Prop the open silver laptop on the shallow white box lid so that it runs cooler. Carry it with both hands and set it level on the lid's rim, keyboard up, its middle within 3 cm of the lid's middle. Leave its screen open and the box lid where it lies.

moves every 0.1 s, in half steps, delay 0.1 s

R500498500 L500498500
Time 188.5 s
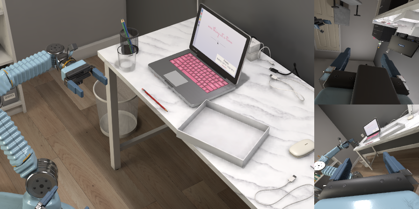C540 R447789488538507592585538462094e345787433 L453782606568507427573500568094e360785589

R500492500 L500492500
R500478500e500482500 L500478500e500482500
R500462500e500464500 L500462500e500464500
R500454500e500454500 L500454500e500454500
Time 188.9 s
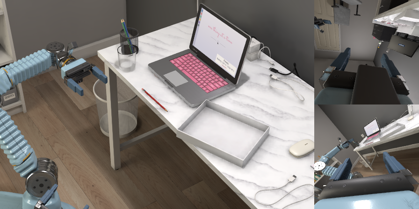C540 R447786488538507592585538462094e345786433 L453779606568507427573500568094e360784589

R500462500e500458500 L500460500e498458499
R500476500e500472500 L501474498e498472499
hold
hold
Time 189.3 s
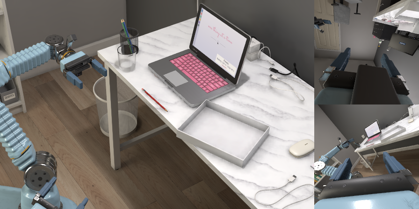C540 R447779488538507592585538462094e345778433 L453773606568507427573500568094e360776589

hold
hold
hold
R504496507497500497460 L505500504504496501482
R510498517494500492460 L513504506507492504500
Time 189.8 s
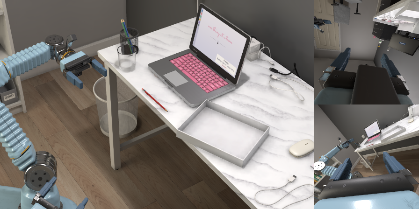C540 R447779488538507592585537462092e345778433 L453773606569508428572500569087e360775589

R521498535487500486460 L528512512512484508500
R534500551483500481469 L543518518518478511500
R547500571476500473500 L558526524522470517500
R557500588473500470500 L568532531526464520500
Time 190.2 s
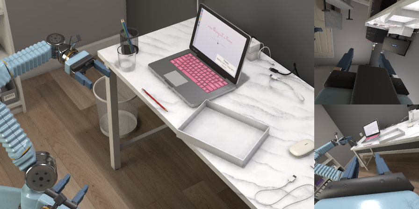C540 R453780497539512591588523459046e349775433 L460776609576519438564497577076e362774586

R565500603472500467500 L576536540527460522500
R569502610472502467500 L578538547526458526500
R574506616470502465500 L579540551524458527500
R572506615470500465500 L576540554522458527500
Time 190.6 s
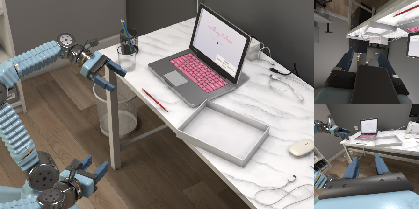C540 R466780518543521588590493457046e365769435 L475784617584542467541491591076e370768580

R574510616470500465500 L573540558521460529500
R572512613472502467500 L569538558519466530500
R572514613472502467500 L564540561516472531500
R572514615472500465500 L562540563516476531500
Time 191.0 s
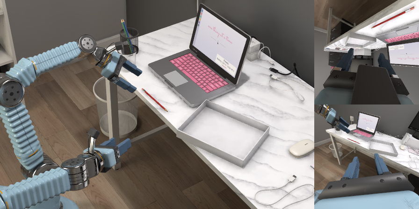C540 R482783543549529582585463462046e387763443 L491793630578562495519484597076e384763578

R572518613472500465500 L557540564516486531500
R572522613472502465500 L555538565514494531500
R570524613472502465500 L550538568514502531500
R569528612470500465500 L546536567516510531500
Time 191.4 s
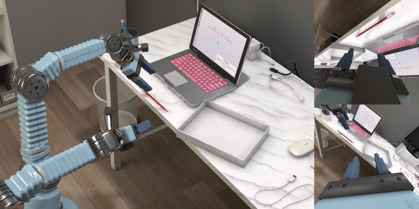C540 R497788567556532576573437473046e407763461 L503802643561578508516478596076e402762586

R570534608470500465500 L543538568517518530500
R570538607470502465500 L541536569517524530500
R566540599472502465500 L535532568519528528500
R560540591472502465500 L532530565522532527500
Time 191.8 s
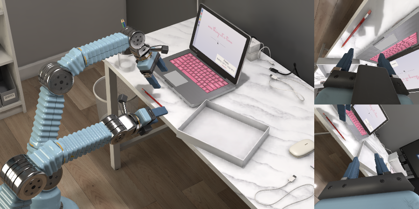C540 R512796590564533569555417489046e416769490 L512811658544589511535472590076e420770603

R553538579472500465500 L525526559524534525500
R545534569472500465500 L521522553523536523500
R538532556477502471500 L516516546522534518500
R530528548480502476500 L514514541519532516500
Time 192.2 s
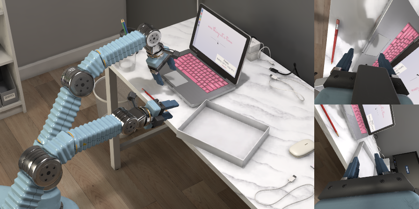C540 R522805606572530563534406507046e421783513 L517817671530594516561468572076e436781613

R525522538484500481500 L512510532516528511500
R517518530491500487500 L510508525511524505500
R512510518496500493500 L504502516506516502500
R505506512 L502500509502510501500
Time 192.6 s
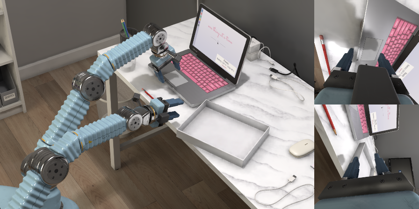C540 R527810614575528560523404516046e424794524 L520820677527594519576467556076e444789617

hold
L498496499
hold
hold
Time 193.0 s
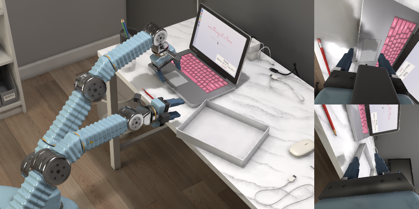C540 R528811615575528560523404516046e425797526 L520820678528594519578467553076e446791618

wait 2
R497494497 L497494497
R497492497 L495492496
R497492497
hold
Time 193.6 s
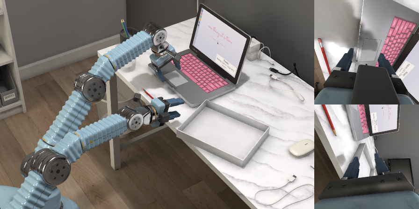C540 R528811615575528560523404516046e425797525 L520820678528594519578467554076e446791618

hold
L504516499500502500500
L509534498499504502500
L510536501
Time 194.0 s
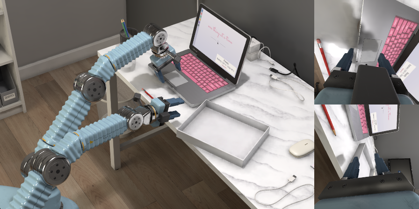C540 R528811615575528560523404516046e425797525 L521822678527594518578467553076e446791618

L506524502
L505512504
L507504504
L512502508
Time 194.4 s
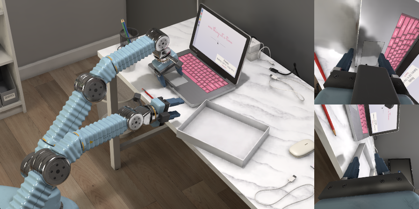C540 R528810615575528560523404516046e425797525 L522827679527595518579468552076e446792619

L514500508503500497500
L510496507507500490500
L510490507514500481500
L509484507521500469500
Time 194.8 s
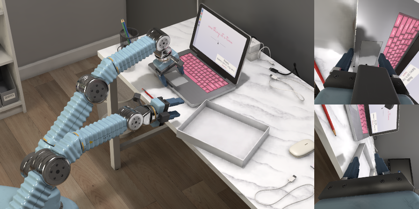C540 R528810615575527560522404516046e425797525 L524827680530593520578464552078e448794620

L505478504528500458500
L501476498532500451500
L497476495535500449500
L496476493533500449500
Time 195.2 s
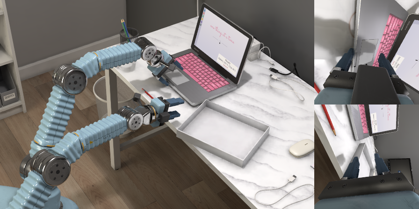C540 R528810615575528560523404516046e425797526 L524823680554576536563435542077e430778612

L496478493532502451500
L498482493522502465500
L499488496514500479500
L498490499510498486500
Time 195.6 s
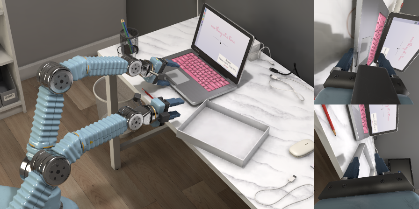C540 R528811615575528560523404516046e425797526 L523821679572551548542414528076e419770604

L496492501510498488500
L495492503509498490500e492500506
L498492501508500488500e489502509
L498490499508502488500e489502509
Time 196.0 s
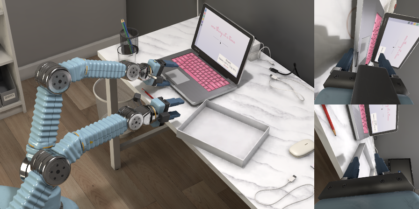C540 R528811615575528560523404516046e425797525 L522820679574543551536410524076e418769603

L498490499508502488500
L496490499510502486500
L497490497511502484500
L496490499513500483500
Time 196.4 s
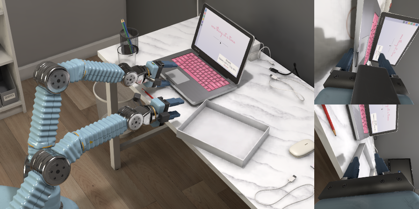C540 R528811615575528560523404516046e425797525 L522820678578535553529406519076e416769603

L500492500511500484500
L503492503507500490500
L507492506
L510494507503500497500
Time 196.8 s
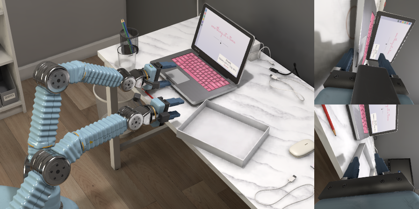C540 R528810615575528560523404516046e425797525 L522819678580526554522403514076e416769604

hold
L503494503503500497500
hold
hold
L501494502503500497460
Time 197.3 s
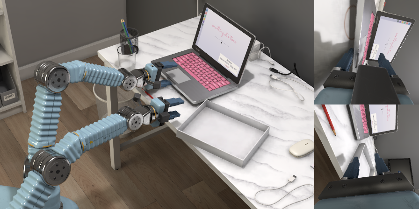C540 R528810615575528560523404516046e425797525 L523819679580526554521403514076e416770605

L501494502503500497460
L502488501503500497460
L501486496503500497460
L499488498502500499460
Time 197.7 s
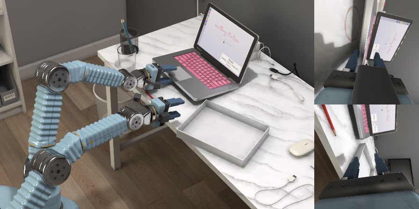C540 R528811615575528560523404516046e425797525 L523820680580525554521403514040e416770606

L499492498
hold
hold
L497490497
L488484490499500502500
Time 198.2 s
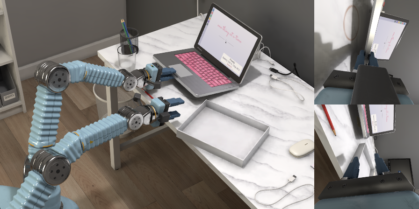C540 R528811615575528560523404516046e425797525 L523819680580524555520403513016e416770606

R497496497 L480478482496500505500
L473478476
L468484474499500502500
L460484472499500502500
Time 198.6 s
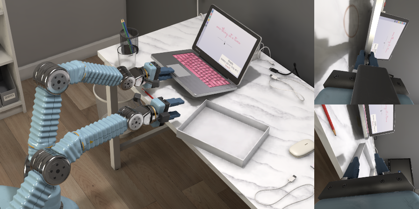C540 R528811615575528560523404516046e425796525 L521817677579528554523404515016e417767599

L453484466499498504500
L448486463
L446490462e498486433
L446494464502498501500e497488437
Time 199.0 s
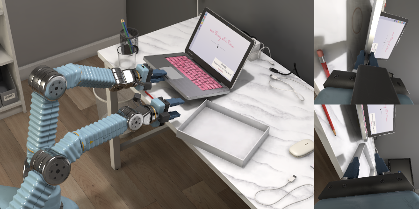C540 R528811615575528560523404516046e425796525 L512816670579530554525405516016e416763586

L448494465502496501500
L448494465
L448494463
L448494465
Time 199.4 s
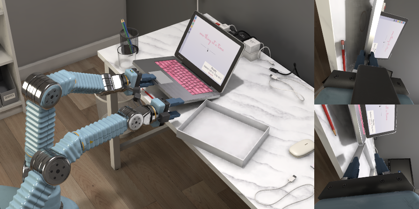C540 R528811615575528560523404516046e425796525 L502816662579529554524404517016e413761573

L449494467502498501500
L458494472
L467494478e493502467
L477494485e498502477
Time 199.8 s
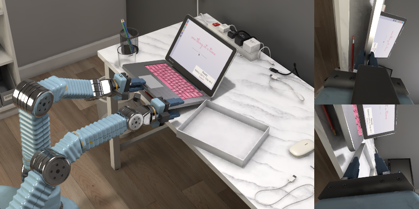C540 R528811615575528560523404516046e425796525 L492816655578529555524404516016e409760563

L484494491
L491492495
hold
hold
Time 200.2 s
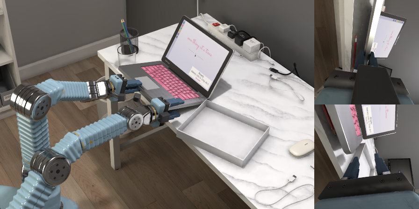C540 R528811615575528560523404516046e425797525 L490816653578529555524404517016e408760560

R500500500
R507526512501502498500
R516550525501504498500
R507542533
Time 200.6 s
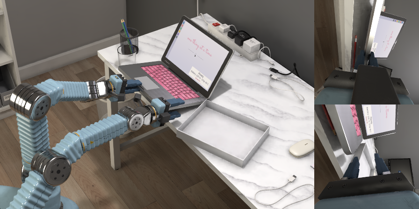C540 R529813616576527559522404516046e425799527 L489816653578529555524404517016e408760559

R496516530
R487498525
R485498523
R485496517
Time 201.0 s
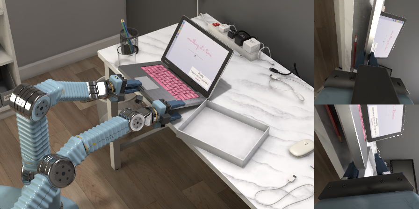C540 R529819623577527558522404516046e427808532 L489816653578529555524404517016e408760559

R486496513
hold
hold
hold
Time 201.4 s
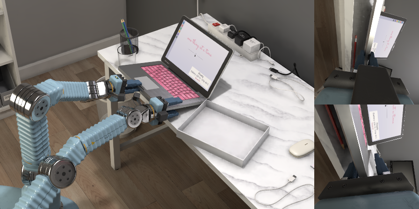C540 R527819626577527558522404516046e427811534 L489816653578529555524404517016e408760559

hold
R497496497501500498460 L498496499502500501540
R497496497501500498460 L498496499502500501540
R498496499502500501460 L498496499500500500536
R496490499502500501468
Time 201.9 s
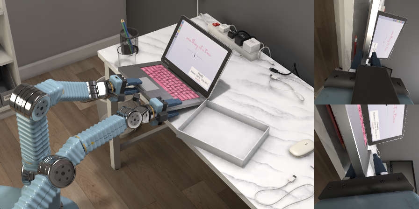C540 R527819626577527558522404516032e427811534 L489816653578529555524404516036e408760559

R496492499
hold
hold
R496492499
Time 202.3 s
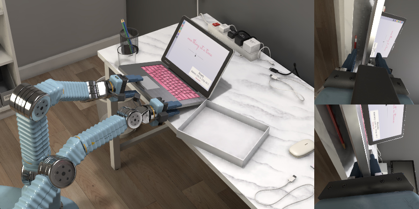C540 R527820626577527558523404515022e427811534 L489816653578529555524404517058e408760560

R496494499 L496496499
R496496499 L496496501
R496498499 L493496509
L486498529
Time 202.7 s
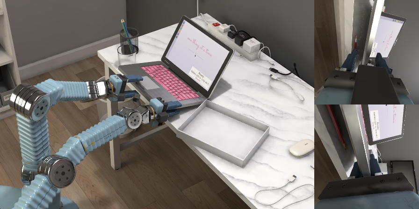C540 R527820626577527558522404515022e427811534 L489816654578529555524404517058e408760560

R496496499 L478500550
L474500565502500499500e510500553
L470500571e515502558
L473500569e513504560
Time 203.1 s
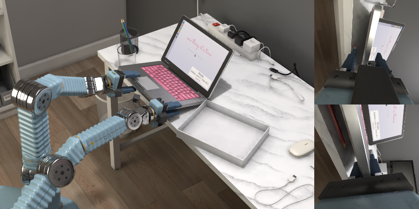C540 R527820626577526559521403515022e426810534 L486816663578529555524404516058e408760567

L478500564501500498500
L485502560
L492504558501500496500
L495504555
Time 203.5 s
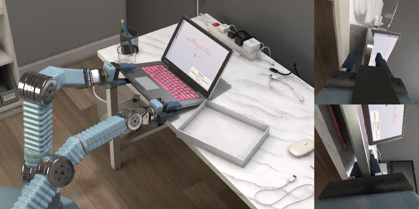C540 R527820626576526559522404515022e426810534 L481817677579528555524404516058e410761579

L497504549502500499500
L498502537
L499500525
L499498512
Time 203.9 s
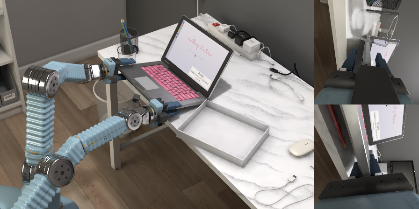C540 R527820626576526559522404515022e426810534 L481819687579527555523404515058e411763589

hold
hold
hold
L499496498501498498460
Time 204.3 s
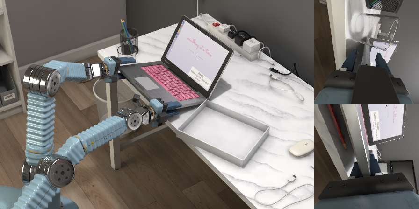C540 R527820626576526559522404515022e426810534 L481820689579527555522404515058e411764591

L499496498501498498460
L499496498501500498460
L498496499500500500460
L498496499500500500471
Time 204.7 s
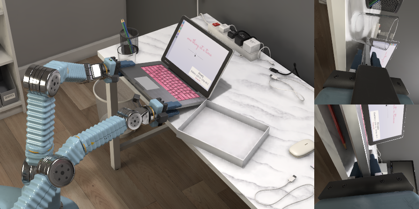C540 R527820626576526559522404515022e426810534 L481820689579526556521403514022e411764591

R497492497
R497486497501500498500 L496488499502500499500
R497474497503500497500 L496476499503500497500
R497458497506500493500 L496460499507500491500
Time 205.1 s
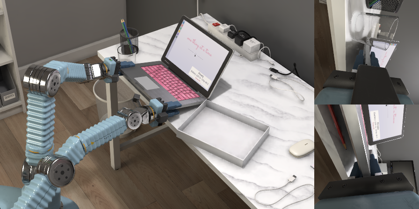C540 R527820626576527559522404515022e426810534 L481819689579527556522404515021e411764591

R497444497510500486500 L496444499512500487500
R498436493513500485500 L499436496516500481500
R501442488510500486500 L502440492513500483500
R508456479510500488500 L509454484510500486500
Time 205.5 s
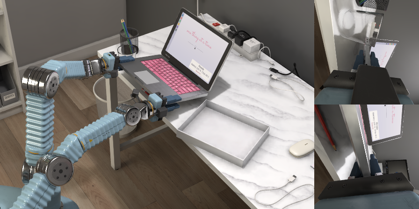C540 R527811625578520559517402512023e425808533 L481811688580521556517402512021e410763587

R514472471509502490500 L518466474512500487500
R524484457507502490500 L529482462510502486500e508500492
R531494446507504490500 L538492452510502488500
R541500435509504490500 L550496441510504486500
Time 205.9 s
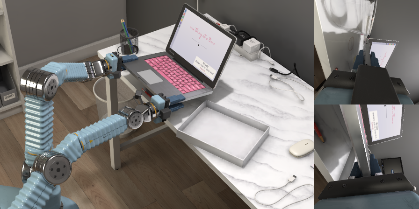C540 R531807619580514559511401508023e424804531 L487807683581514556512401508021e410762584

R548500424509504490500 L556498432510506486500
R555498415507506490500 L564498424508506488500
R560498411507506491500 L570496420506508487500
R562496409506506493500 L572494418505508489500e513500499
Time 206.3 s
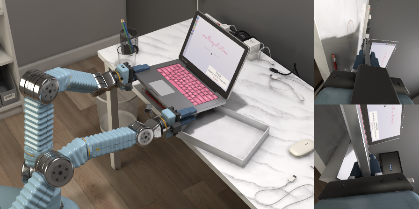C540 R542809603582508557507400504023e427798524 L500809669583509555508400504021e411761580

R564496410504506493500 L573494416505510489500e516502502
R564492410 L573490416e516502509
R564490410504506495500 L573488416503510490500e514504516
R564490410 L575488417503510490500e516504523
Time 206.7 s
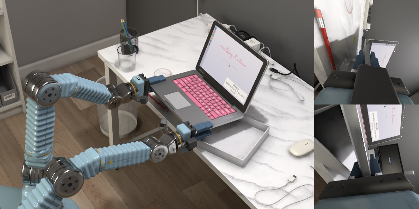C540 R557810583584506554505400503023e439795510 L517810650585507553507400502021e414761578

R564490412505506495500 L572488418503510490500e519508530
R560490417505506495500 L569486424503510490500e518508538
R551488427 L558486433503510490500e518510547
R541488443504504495500 L548488447
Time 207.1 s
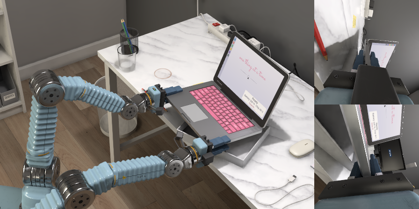C540 R569810568586507551506400503023e446796501 L531810636586508550507400502021e417762579

R532490453 L536486458503508490500
R521490470504502495500 L524486471
R514488481 L514484481
R505488491
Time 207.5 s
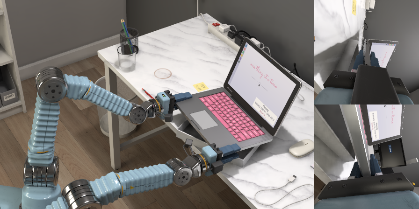C540 R575810559587507549506400503023e452799494 L538811628587508548507400502021e419763586

hold
L496484499
hold
R499492498 L496486499
R501498498 L496492499
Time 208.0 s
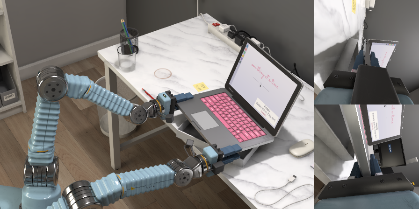C540 R575810559587506549506400503023e452799494 L539810628587507548507400502021e419764588

R501504498 L498500499503504488500
R500510500504500493500 L498506501
R498512501 L496508501e497534584
R499512498502500499500 L497508497502504492500
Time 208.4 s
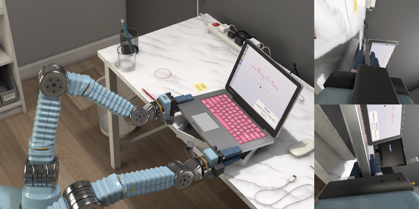C540 R576812559587505549505400503023e452800494 L539813628587506548506400502021e419767597

R499508496502500501500 L497506497501506496500
R498504499501500502500 L496498499501504498500
R497498497502500501500 L496494499501504498500
R499496498500500500500
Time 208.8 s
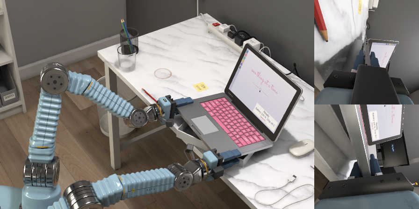C540 R576816559587508549507400503023e453800494 L539816628587509548509400503021e419769601

L496494499
R499496498
hold
R499498498500500500540 L496494499499502498540
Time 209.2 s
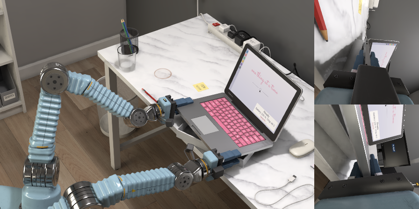C540 R576816559587509549508400504022e453801494 L539816628588509547509400503021e419769602

R499496498500500500540 L496494499499502498540
R499498498501500498540 L497496497499502498540
R496498499501500498531 L496498499499502498531
hold
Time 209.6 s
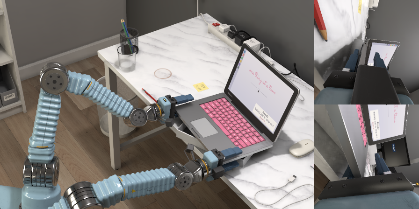C540 R576816558587509549508400504056e453801494 L539816628588509547508400503055e419769602

R498500499
hold
R498498499501500498500 L498494499502500499500
R496496499503500497500 L498494499504500495500
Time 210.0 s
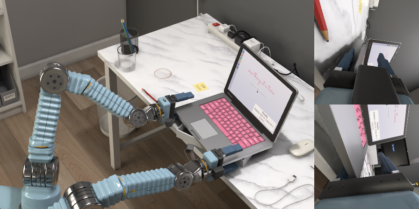C540 R576816559587508549508400504072e453801495 L539816628588508546507400504071e419769602

R496496499504500495500 L496494499504500493500
R499494498504500493500
R498494493 L492492500501500496500
R494496490 L487494503
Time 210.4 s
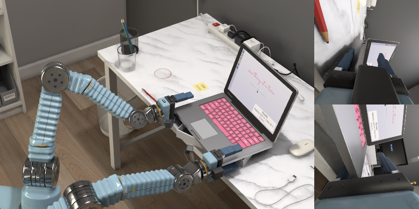C540 R576816558587504549504400502072e453801495 L539816628588504547504400501071e419771606

R484494481 L475494501
R475496470 L464496496502502501500e501458392
R458494457 L444496486e497458360
R445494452e457438476 L428492482e482468369
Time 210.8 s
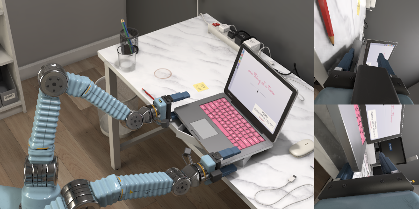C540 R573816555587503549503400501072e451797493 L535816628589503546503400501071e419766593

R435488451498500501500e449434475 L419486478498500501500e466478385
R432486454496502505500 L420484474496502505500e448486403
R431478456495504511500 L424476468495504511500e428494409
R432470460492504514500 L429468466492506514500e412502422
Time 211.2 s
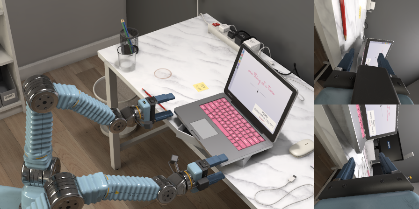C540 R561815545587505548505400502072e440783487 L520815623589505545505400501071e412760568

R443468468492504514500 L440468471492504514500
R457474476492502512500 L456474479494504513500
R477486485495502509500 L478486490
L493492496
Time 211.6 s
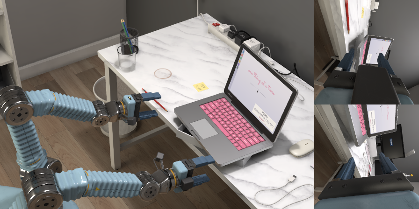C540 R549809538588516546514401507072e429773481 L507809617590516541515401506071e395761556

hold
L498496499
hold
hold
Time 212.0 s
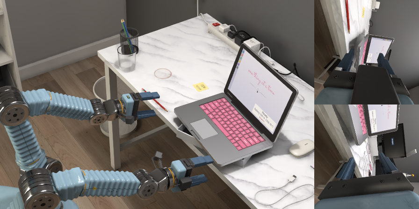C540 R548809537587518545516402508072e427772480 L506809617590517540516401506071e393761556

hold
R498496499
hold
hold
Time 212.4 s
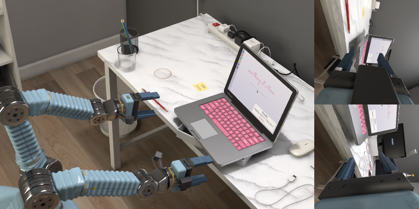C540 R548809537587518545516402508072e427772480 L506809617590517540516401506071e393761556

hold
hold
hold
hold
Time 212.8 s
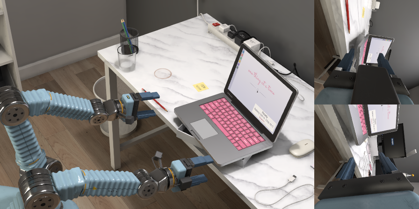C540 R548809537587518545516402508072e427772481 L506809617590517540516401506071e393761556

done
